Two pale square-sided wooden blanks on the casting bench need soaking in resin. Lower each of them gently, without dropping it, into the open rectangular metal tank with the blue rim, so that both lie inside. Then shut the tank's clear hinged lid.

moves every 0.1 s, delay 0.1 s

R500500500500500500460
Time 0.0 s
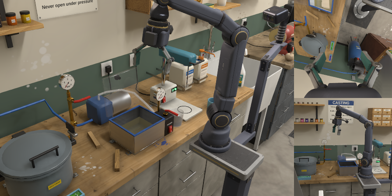C529 R507586461488599496590509457096e578563484

R498506501499500503460
R494515502498499508460
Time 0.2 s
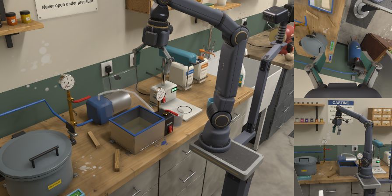C529 R507586461487599495590510457096e578563484

R490525504497498513500
R487535505496499518460
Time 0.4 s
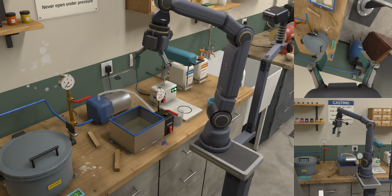C529 R505591461480598493589516457087e582563484

R484544506495500522460
R481550506495500523500
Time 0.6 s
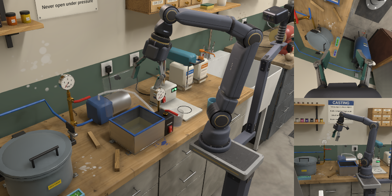C529 R502600463465593490586527457069e590564485

R480554506495500520500
R480555506497500516500
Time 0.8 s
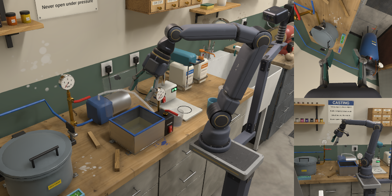C529 R497611464450586486581539456051e598566485

R480555505499499510500
R480556505500497505500
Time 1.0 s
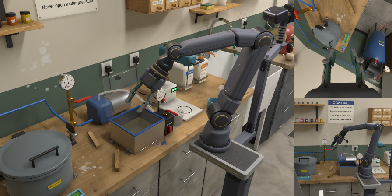C529 R493624465442580484576547455043e600566485

R480557506500494499500
R481557508499491494500
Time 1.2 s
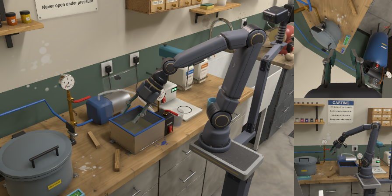C529 R488636466441579482577548458043e593565486

R483555509498488490500
R485553511498485487500
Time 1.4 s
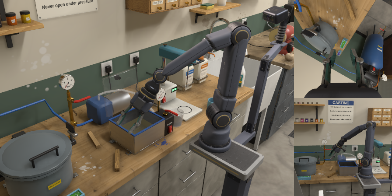C529 R484649468448582477583543463043e581563487

R485552512497483485500e426510495
R485551514496480484500
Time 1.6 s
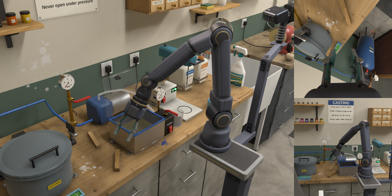C529 R481661471460587470591532473043e566563485

R486548514496480483500
R488542512498482484500
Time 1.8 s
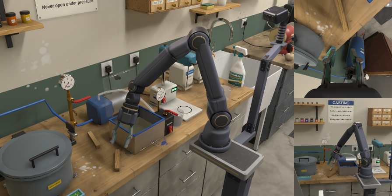C529 R477672474477590462597519487043e548568486

R491534510499485487500
R494524508499489491500
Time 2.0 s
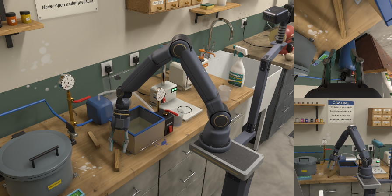C529 R475681476493591459600507500043e533575487

R497515505499493494500
hold
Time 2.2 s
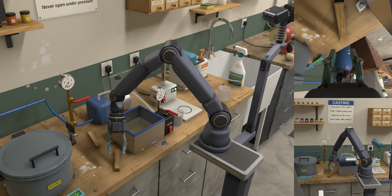C529 R474686478502591458600501507043e525581488

hold
hold
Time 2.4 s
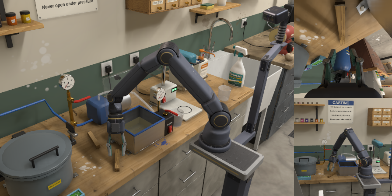C529 R474686478504590457600500509043e523582489

R500500500
R500505499
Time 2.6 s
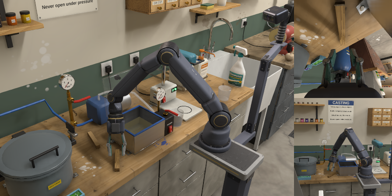C529 R474686478504590458600500509043e523582489

R500516497
R500524495
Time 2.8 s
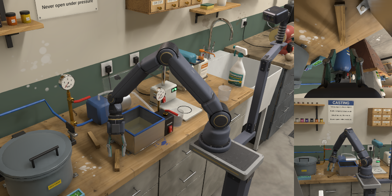C529 R474688478504590458600500509043e523583489

R500526495
R500523495
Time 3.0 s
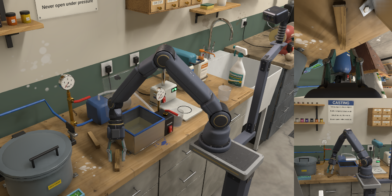C529 R474694476504590457600500509043e520585489

R500518496
R500511497
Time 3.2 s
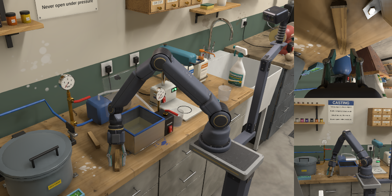C529 R474699475504590457600500509043e517588489

R500505499
hold
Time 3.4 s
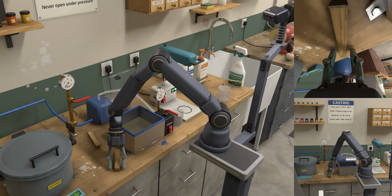C529 R474701475504590457600500509043e515590490

hold
R500500500500499500460
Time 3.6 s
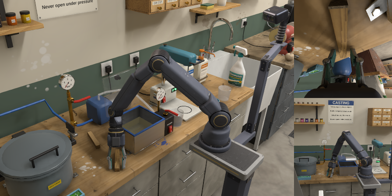C529 R474701475504590457600500509043e515590490

R500500500500499500460
R500500500500500500460
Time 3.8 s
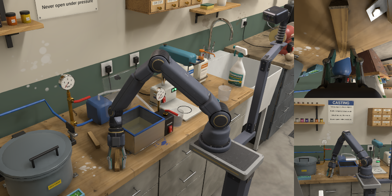C529 R474701475504590458600500509043e515590490

hold
R500500500500500500460
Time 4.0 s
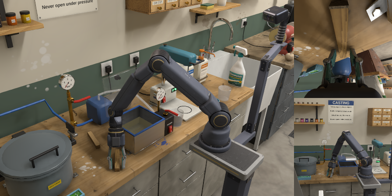C529 R474701475504590458600500509037e515590490

hold
hold
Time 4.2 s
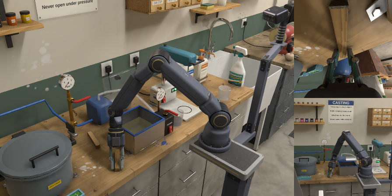C529 R474701475504590458600500509021e515590490

hold
hold
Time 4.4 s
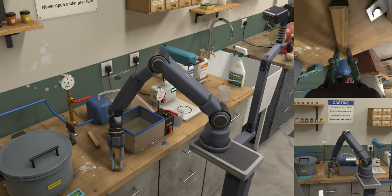C529 R474701475504590457600500509019e515590490

hold
hold
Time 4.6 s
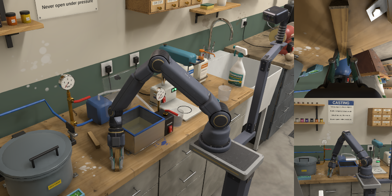C529 R474701475504590457600500509019e515590490

hold
R499491501501501501500
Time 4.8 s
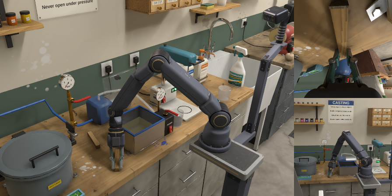C529 R474701475504590457600500509019e515590490

R499482502501503502500
R498475500501507504500
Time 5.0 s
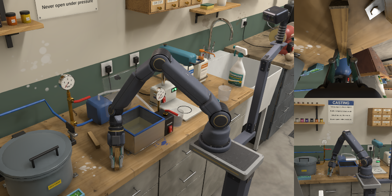C529 R474698475502591458600501508019e516589489

R496469498501510507500
R495465497502514511500
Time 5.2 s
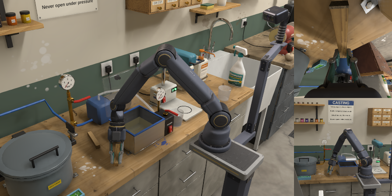C529 R473692475496591459600505501019e520584489

R495463496503518513500
R497464497504520513500
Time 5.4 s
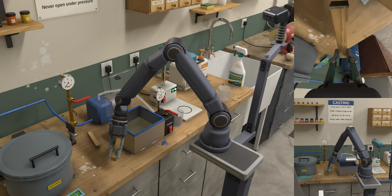C529 R472684474482591462598515489019e528578488

R499467500503520513500
R503471506503520513500
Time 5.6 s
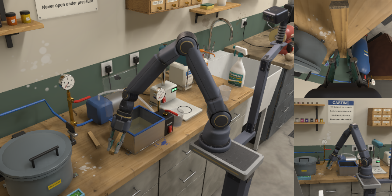C529 R471676474468589469593525475019e538572486

R507476512503521513500
R512482521501522511500
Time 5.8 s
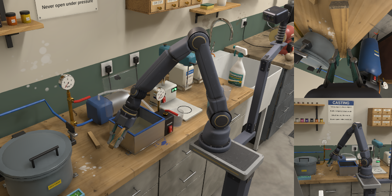C529 R472670476454586477585535461019e547568485

R517489530499522507500
R520495538497519501500
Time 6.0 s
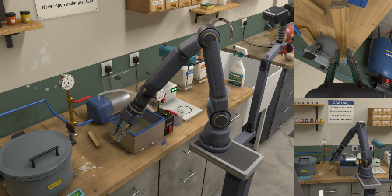C529 R476666481444582485574541447019e556565486

R522499544494514495500
R520502547491508489500
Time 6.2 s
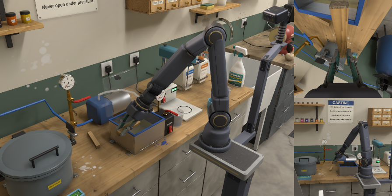C529 R480665490443582490567539436019e562564487

R518504546489503485500
R516507542488500484500
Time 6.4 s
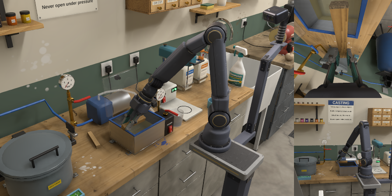C529 R484666501450586486567528431019e563564489

R513509536489499485500
R509509527491498488500
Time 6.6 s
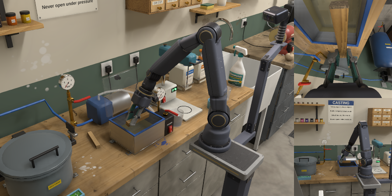C529 R488667510461589478569513429019e558565492

R505507517493498492500
R502504508
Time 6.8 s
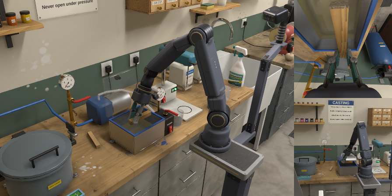C529 R489669515469590471571502430019e551567495

hold
hold
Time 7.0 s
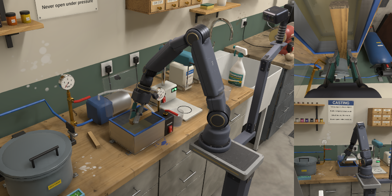C529 R490670516470590469571500430019e549568497

hold
hold
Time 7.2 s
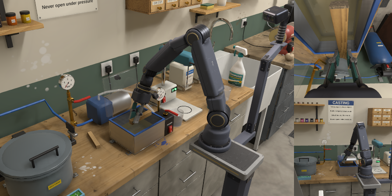C529 R490670516470591470571500430019e549568497

R500509501e491503500
R500520501
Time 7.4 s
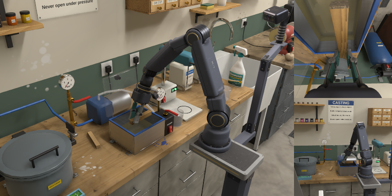C529 R490670516470590470571500430019e549568497

R500528501
R500531501
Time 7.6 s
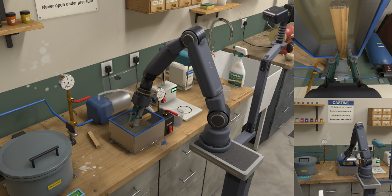C529 R490676516470590470572500430019e545570498

R500532500
R500532500
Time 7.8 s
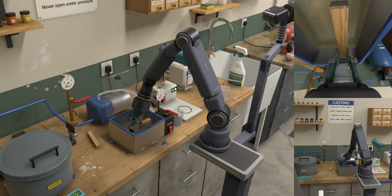C529 R489683516470590469572500430019e540572500

R500529500
R500525500
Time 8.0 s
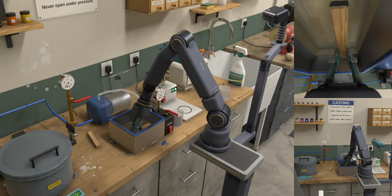C529 R489690517470590470572500430019e536575503

R500519500
R500513500
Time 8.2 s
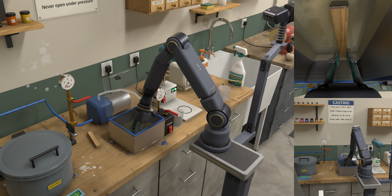C529 R489695516470590470572500430019e532578506

R500509500
R500507500500500500523
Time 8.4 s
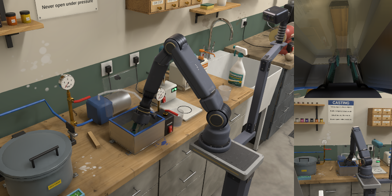C529 R489698517470591470571500430019e531580508

R500504500
hold
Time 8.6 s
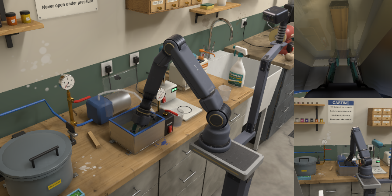C529 R489699516470590470571500430019e530581509

hold
hold
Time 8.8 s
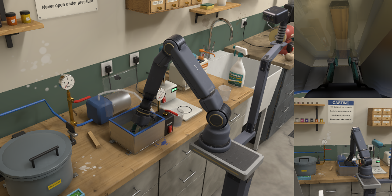C529 R489699516470590470571500430028e529581509

hold
hold
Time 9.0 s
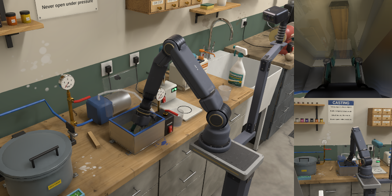C529 R489700516470590470571500430042e529581509

hold
hold
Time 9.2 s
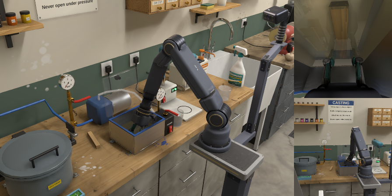C529 R489700516470591470571500430042e529581509

hold
R500490501501499500500
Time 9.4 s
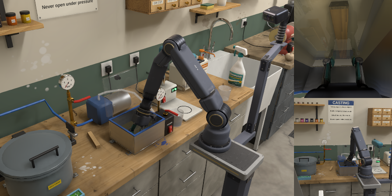C529 R489700516470591470571500430042e529581509

R500480502502499499500
R499475503504498499500
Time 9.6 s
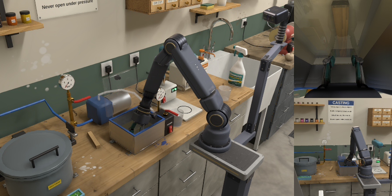C529 R489696517470591471572501431042e530580508

R498472504507496500500
R496467505512492501500
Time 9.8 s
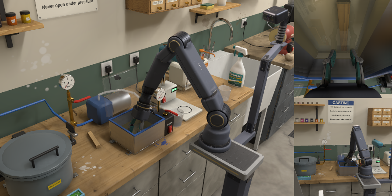C529 R489690518472592474573503432042e534577504

R492463506516489501500
R485462501519486502500
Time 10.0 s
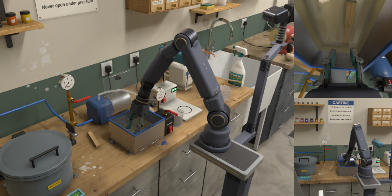C529 R488683519472594482578511438042e539573499

R478465495520482502500
R473473491519479502500
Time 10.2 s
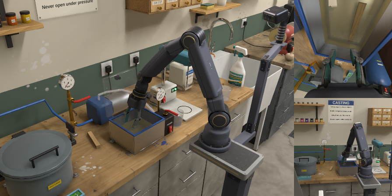C529 R484674518472596493584521451042e544569493

R470481488517478501500
R469489487516478498500
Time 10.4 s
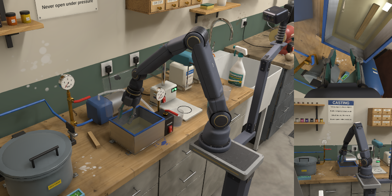C529 R478669516471596502591528469042e547568489

R469497488515477496500
R468505490515476495500
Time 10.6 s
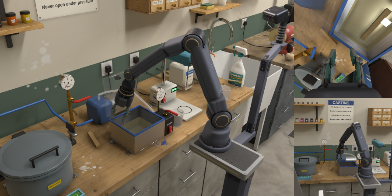C529 R471667513473596508595528489042e544569486

R468512492514477494500
R469520494514478492500e466521491
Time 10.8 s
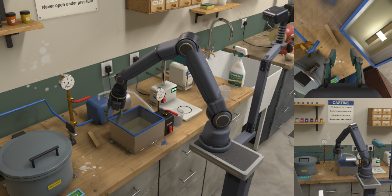C529 R464668511475596515597524509042e539572483

R470527496515478492500e464524493
R474531498514481493500e467525494
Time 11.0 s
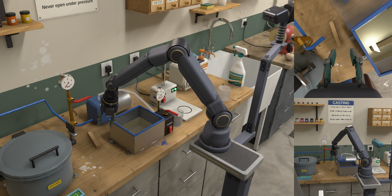C529 R457673510478595521595515528042e531576481

R479530500513485494500e472525494
R484524501510490497500e480520496
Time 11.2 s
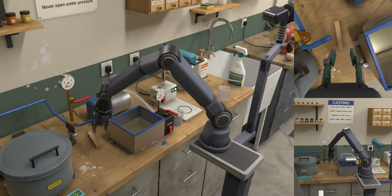C529 R451680510480594529590506542042e523582479

R488516501507493499500
R494508501
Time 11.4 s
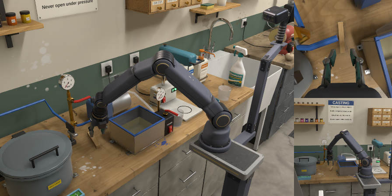C529 R448685510480592534587501549042e518587478

R498502500501499500500
hold
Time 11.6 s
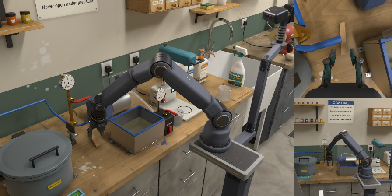C529 R447686510479591535586500550042e516589477

R501500500
R501502501
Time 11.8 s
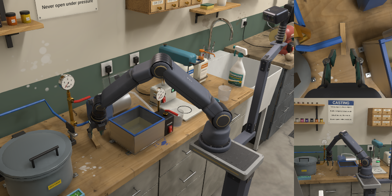C529 R447686510479591535586500551042e516589477

R499511503
R497522505
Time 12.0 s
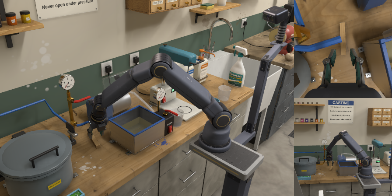C529 R447687510479591535586500551042e516589477

R497525505
R498524504
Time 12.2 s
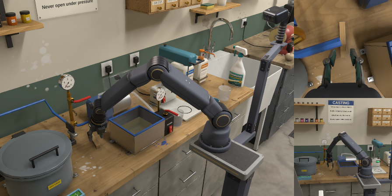C529 R446693511480591535586500550042e514592477

R498520503
R498515503
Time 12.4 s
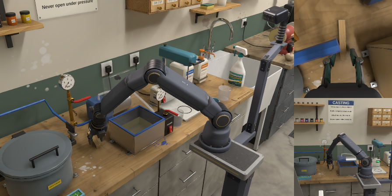C529 R446698512480591535586500550042e511595477

R499507502
hold
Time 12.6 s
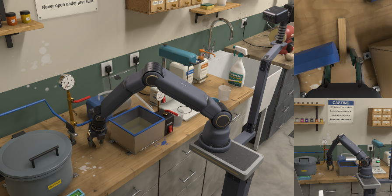C529 R445701513479591535586500550042e509598478

R500500500
R500500500500500500460
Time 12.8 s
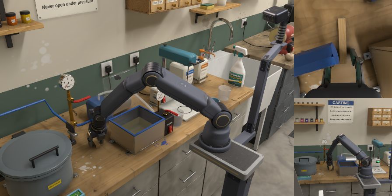C529 R445701513479591535586500550042e509598478

R500500500500500500460
R500500500500500500460
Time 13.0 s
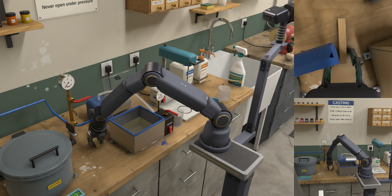C529 R445701513479591535586500550042e509598478

hold
R500500500500500500460
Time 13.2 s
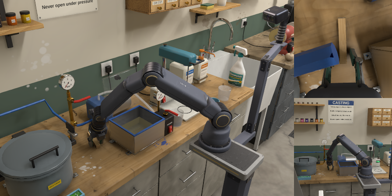C529 R445701513479591535586500550037e509598478

hold
hold
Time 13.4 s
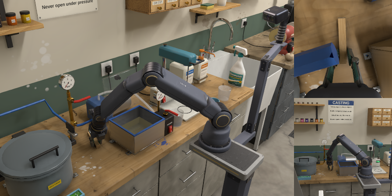C529 R445701513479591535586500550022e509598478

hold
hold
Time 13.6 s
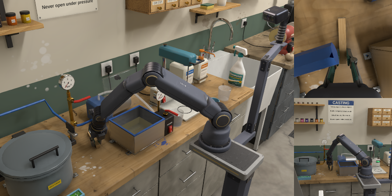C529 R445701513479591535586500550019e509598478

hold
hold
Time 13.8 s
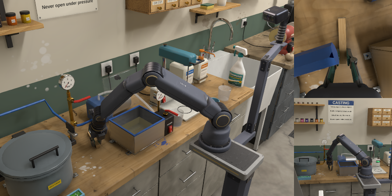C529 R445701513479591535586500550019e509598478

hold
hold
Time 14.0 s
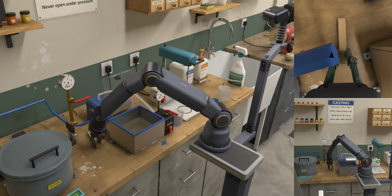C529 R445701513479591535586500550019e509598478

hold
R502491499
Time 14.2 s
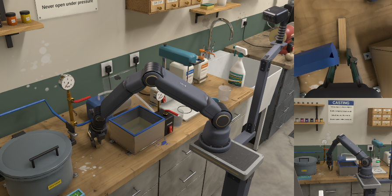C529 R445701513479591535586500550019e509598478

R505481499499500502500
R508473500499500505500
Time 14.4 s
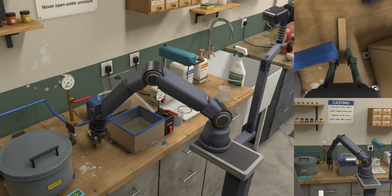C529 R446698512479591535586501551019e510597478

R513467502499500507500
R519461503498499510500
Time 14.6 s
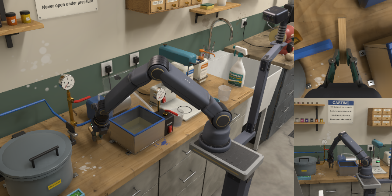C529 R448691513474590534586505551019e514592478

R523457502496499513500
R523459495495499514500
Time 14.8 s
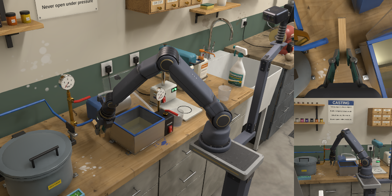C529 R453682513466588532585514551019e522584478

R521464485494499514500e547470507
R520471475492500513500e544476505
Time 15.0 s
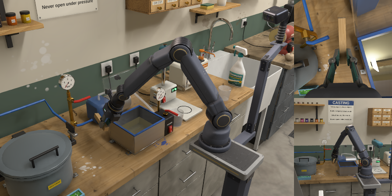C529 R458673511456585528582526551019e533575479

R520477469490502511500e540482500
R520487475492506507500e530489498
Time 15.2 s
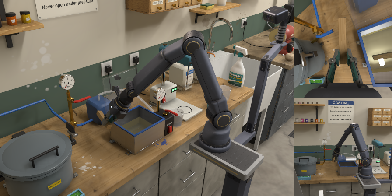C529 R462667505447582522579538548019e543570481

R520496485494509503500e520493501
R519500493495511501500e515495504
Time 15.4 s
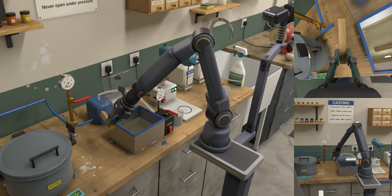C529 R467665500445581520580544542019e550567480

R520502503496516499500e510497505
R519503514498521497500e504499506
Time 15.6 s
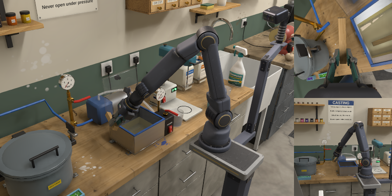C529 R471665500447582522583545533019e554566481

R515503523499523494500e496501507
R511503529498524491500e488503507
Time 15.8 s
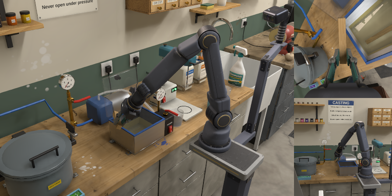C529 R476665504454583530589543517019e555565482

R509503530498524489500
R508503528499524489500
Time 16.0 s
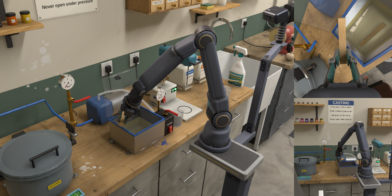C529 R478666511467587536593536499019e553566484

R508503525499524489500
R508503523498523489500
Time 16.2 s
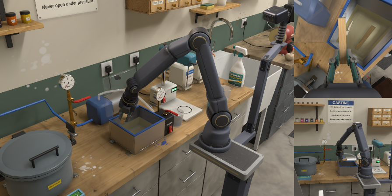C529 R480667517482590540594528481019e548568485

R508503521498523489500
R507504519498523489500
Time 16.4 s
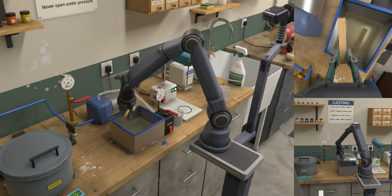C529 R481667522497592540591519464019e543570486

R507504518497522490500
R507503516496520491500
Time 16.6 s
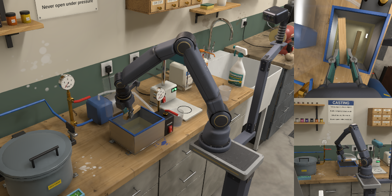C529 R483668526512592538585511448019e537573487

R505502513497516493500
R503502510498511495500
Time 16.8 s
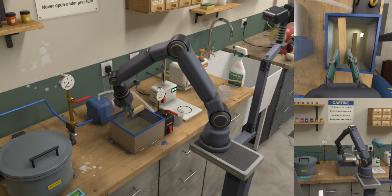C529 R484669529523592532576503436019e532576490

R502501505499506497500
hold
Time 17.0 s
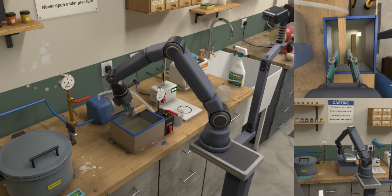C529 R485669531528591529572500430019e529578491

hold
R499510500
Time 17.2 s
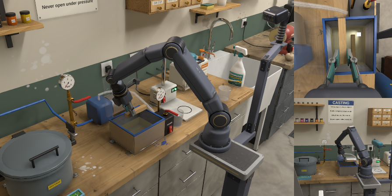C529 R485669531529591529571500430019e528578492

R500520500
R501527500
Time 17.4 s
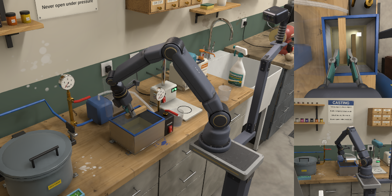C529 R485673531529591529571500430019e527579492

R500531500
R500532500
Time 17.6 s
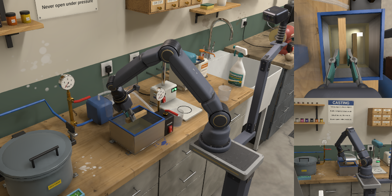C529 R485679531529591529571500430019e525581492

R500532500
R500529500
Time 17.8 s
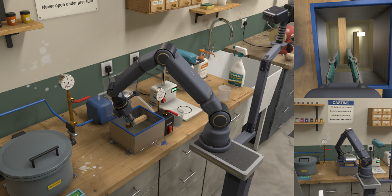C529 R485686531529591529571500430019e521584492

R500526499
R500519499
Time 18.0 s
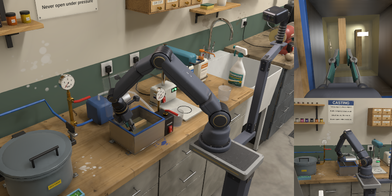C529 R485693531529591529571500430019e518588493

R500513500
R500509500
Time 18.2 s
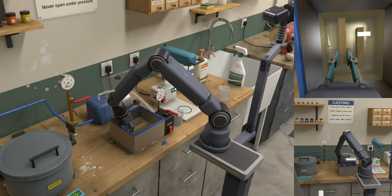C529 R485697531529591529571500430019e515590493

R500507500500500500523
R500504500
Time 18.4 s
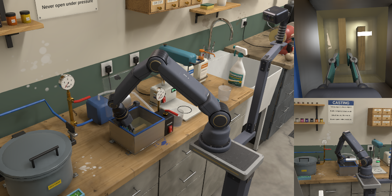C529 R485699531529591529571500430019e514591493

hold
hold
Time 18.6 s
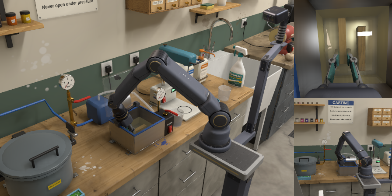C529 R485699531529591529571500430019e514592493

hold
hold
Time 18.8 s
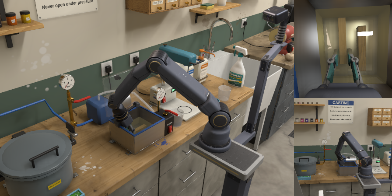C529 R485699531529591529571500430027e514592493

hold
hold
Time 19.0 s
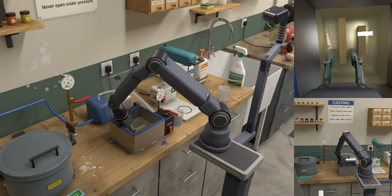C529 R485699531529591529571500430042e514592493

hold
hold
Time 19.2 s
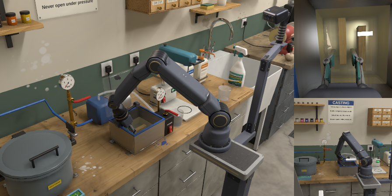C529 R485699531529591529571500430042e514592493

R500490500500498501500
R501481500501497502500
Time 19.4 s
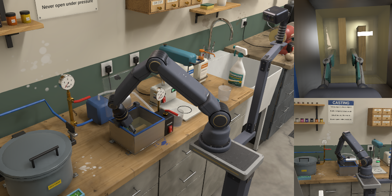C529 R485699531529591529571500430042e514592493

R501477501503495503500
R502475501504492505500
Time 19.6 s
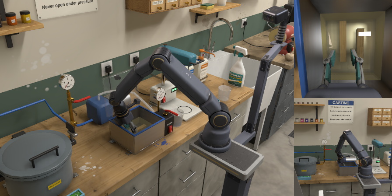C529 R485694531526592531574502432042e517589492

R503469503505487508500
R504464504506483511500
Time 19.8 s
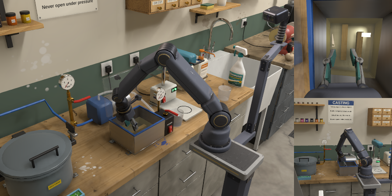C529 R486688531518591536578508439042e521584490

R504462505507480513500
R503461505507478514500
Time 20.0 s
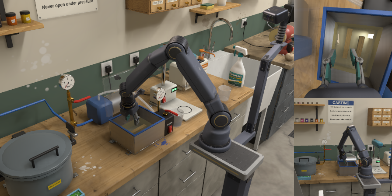C529 R487679532504591542585519451042e530577488

R501458505507477514500
R499455507506477514500
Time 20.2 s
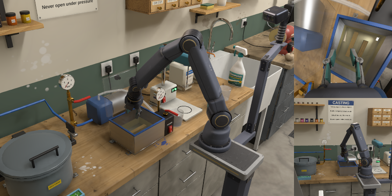C529 R487670533486588546590531468042e542570486

R497452509505478513500
R495449510505478512510
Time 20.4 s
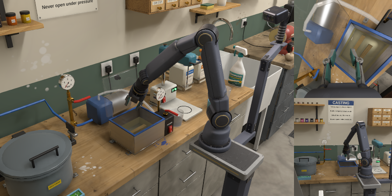C529 R487660535468583545590542486042e555565487

R492448510504480510500
R491449510502483507500
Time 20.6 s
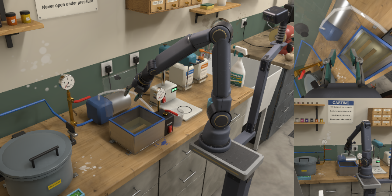C529 R486648537454578541587550502042e567563488

R489449511501483504500
R487449512501482503500
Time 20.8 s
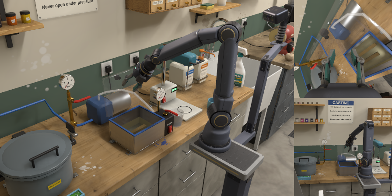C529 R484636540445576536583554513050e575563489

R484456515498482502500
R481464520495482500500
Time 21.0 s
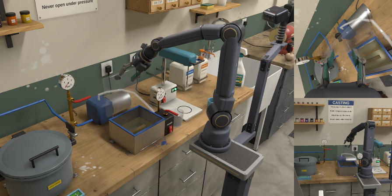C529 R481625543440575528580556524052e577563490

R479476523493480499500
R478486525491478499500
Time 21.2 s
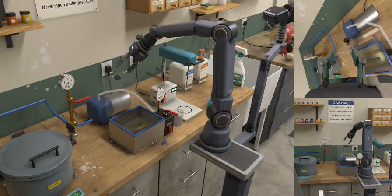C529 R476618547437576515576556532052e571563490

R481499523488477499500
R487511520486476498500
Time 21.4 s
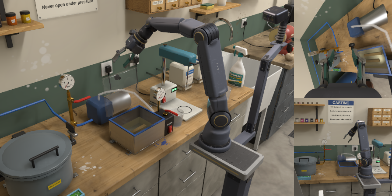C529 R471615553437578499571558540052e555566492

R493520514484477496500
R499526508483478494500
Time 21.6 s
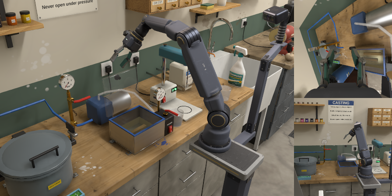C529 R469618557441578479564561546052e541572501

R502528503485482494500
R503526499488486495500
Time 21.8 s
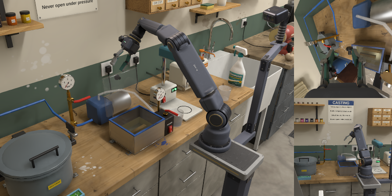C529 R469624558450577460559564548052e533580512

R501521496491490496500
R500516495494493497500
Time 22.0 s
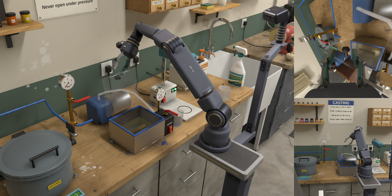C529 R470629557457575449557566549052e530586519

R498513494497496498500
R497512493498498498464
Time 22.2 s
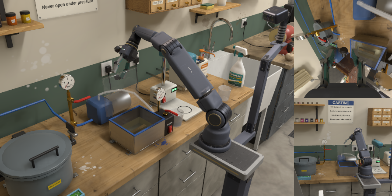C529 R469632556461573444556567549052e528589522

R497509494
hold
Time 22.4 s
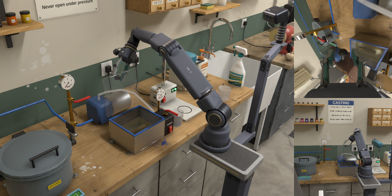C529 R469635554463573443556567549052e527590522

hold
hold
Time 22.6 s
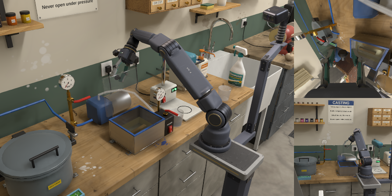C529 R468635554463573443556567549047e527590522

hold
hold
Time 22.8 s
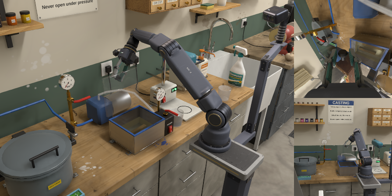C529 R468635554463573443556567549031e527590522

hold
hold
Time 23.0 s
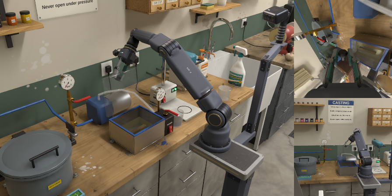C529 R468635554462573443556567549027e527590522

hold
hold
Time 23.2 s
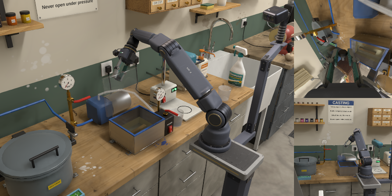C529 R468635554462573443556567549027e527590522

hold
R507499494502497502500
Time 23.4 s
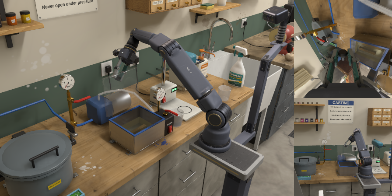C529 R468635554462573443556567549027e527590522

R513497488505494505500
R520497481507492506500
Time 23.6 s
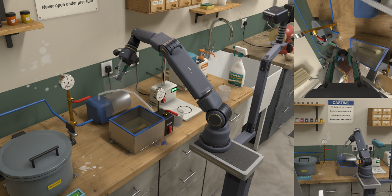C529 R470635553462573444553567552027e527589520

R524498476509490507500
R528501473510489506500e522473469
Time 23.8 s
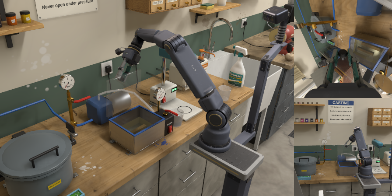C529 R474634548460575447546567559027e531583515

R529505472511488505500e525475469
R529509471512489505500e530477471
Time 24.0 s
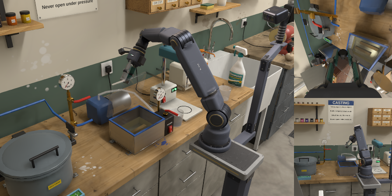C529 R480634543460577450537563568027e536577508

R528513472513490505500
R526517473513490503500
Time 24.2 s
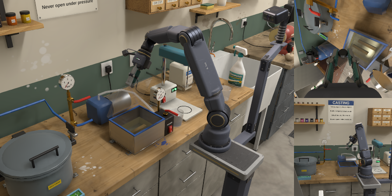C529 R487636537460580456527557578027e543571501

R525521475513491502500
R522524477513492503500
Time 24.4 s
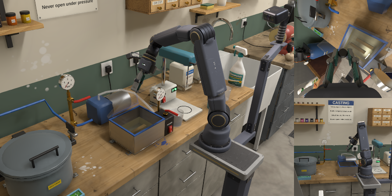C529 R492640531460584462520548586027e552567496

R520527479514493502500
R518530481515494502500
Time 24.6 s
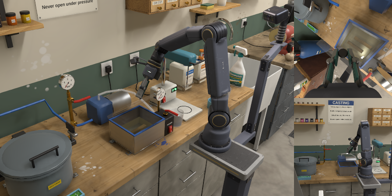C529 R497646526459586470513538592027e562564493

R516532483515495502500
R512532486514497501500
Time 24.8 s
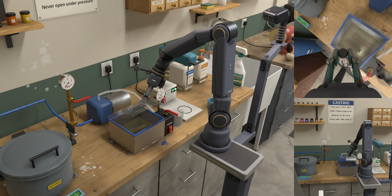C529 R502652522458588480508525596027e571563491

R509530489513498500500
R506525492510498500500
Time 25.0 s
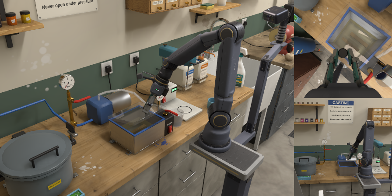C529 R504659519457590491506513599027e576563490

R503520494507499500500
R502514496504500500500
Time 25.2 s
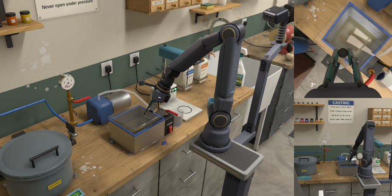C529 R506665518456590498505504600027e577563489

R500510497502500499500
R500509498501500499500
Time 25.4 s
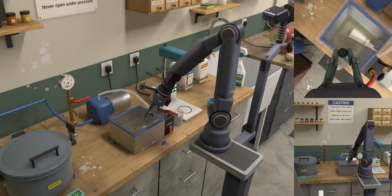C529 R506667518455590502504500600027e576563489

R500507498501500500500
R499504498
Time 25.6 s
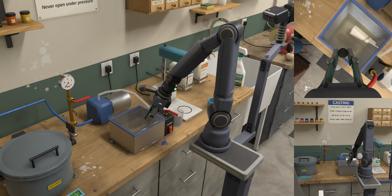C529 R506669517455589504504498600027e575563489

hold
hold
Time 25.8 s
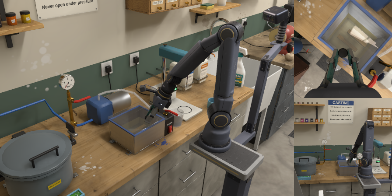C529 R506669517455589504504498600027e575563489

R499503499
R499502499499500499521
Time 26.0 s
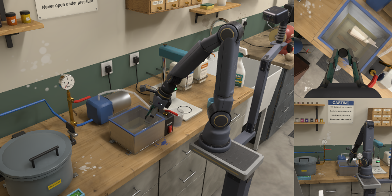C529 R506669517455589504505498600027e575563489

hold
hold
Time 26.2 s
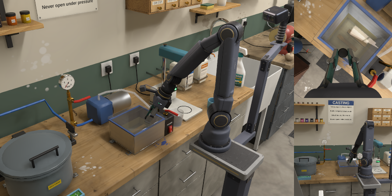C529 R506669517455589504505498600027e575563489

hold
hold
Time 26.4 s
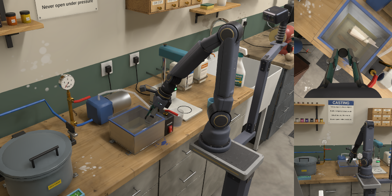C529 R506669517456590504504498600029e575563489

R499500500
hold
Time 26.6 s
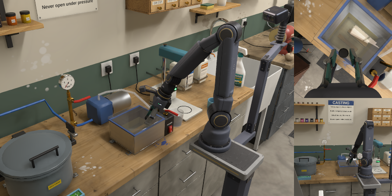C529 R506669517456590503504498600043e574563489

hold
R500498500500500500522
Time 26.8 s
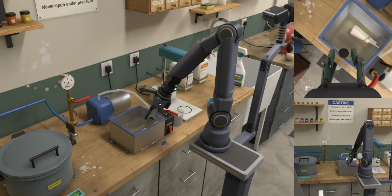C529 R506669517456590503504499600048e574563489

R502488500
R505475500
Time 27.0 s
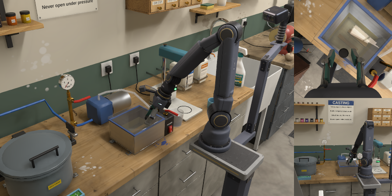C529 R506668517456590503504499600048e575563489

R507464499
R509458500
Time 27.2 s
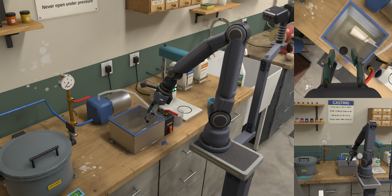C529 R508661517456590503504499600049e582563488

R510456500
R509457499
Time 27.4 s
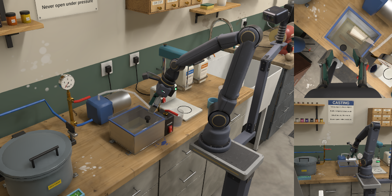C529 R510652517456590504504498600062e591564485

R507465499
R505475499
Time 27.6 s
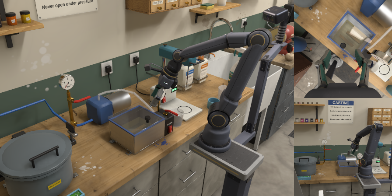C529 R512642517456590504505498600070e598566482

R502486499
hold
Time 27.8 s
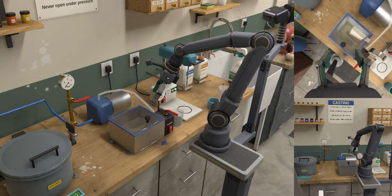C529 R513638516456590504505498600070e602567481

hold
hold
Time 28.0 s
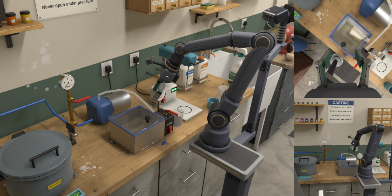C529 R513637517456590503505498600070e602567481

hold
hold
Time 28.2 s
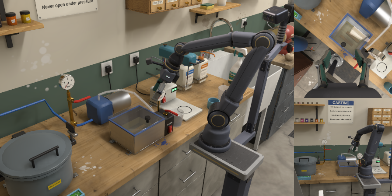C529 R513637516456590503504498600070e602567481

hold
hold
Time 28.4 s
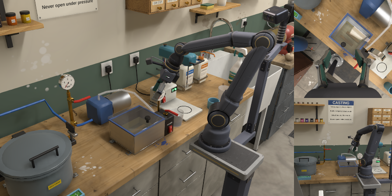C529 R513637516456590503504499600070e602567481

hold
hold
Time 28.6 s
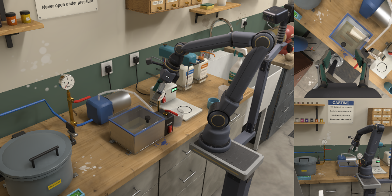C529 R513637516456590503504499600070e602567481

hold
hold
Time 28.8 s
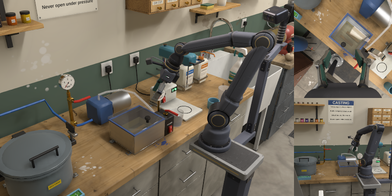C529 R513637516456590503504499600070e602567481

hold
hold
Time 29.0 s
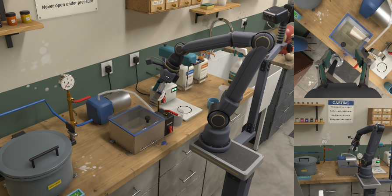C529 R513637516456590503504499600070e602567481

hold
hold
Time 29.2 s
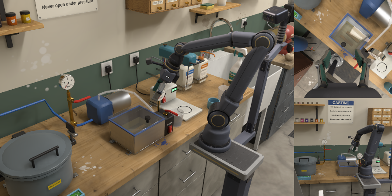C529 R513637516456590503504499600070e602567481

hold
hold
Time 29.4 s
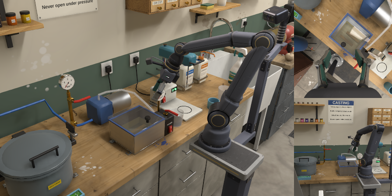C529 R513637516456590503504499600070e602567481

done
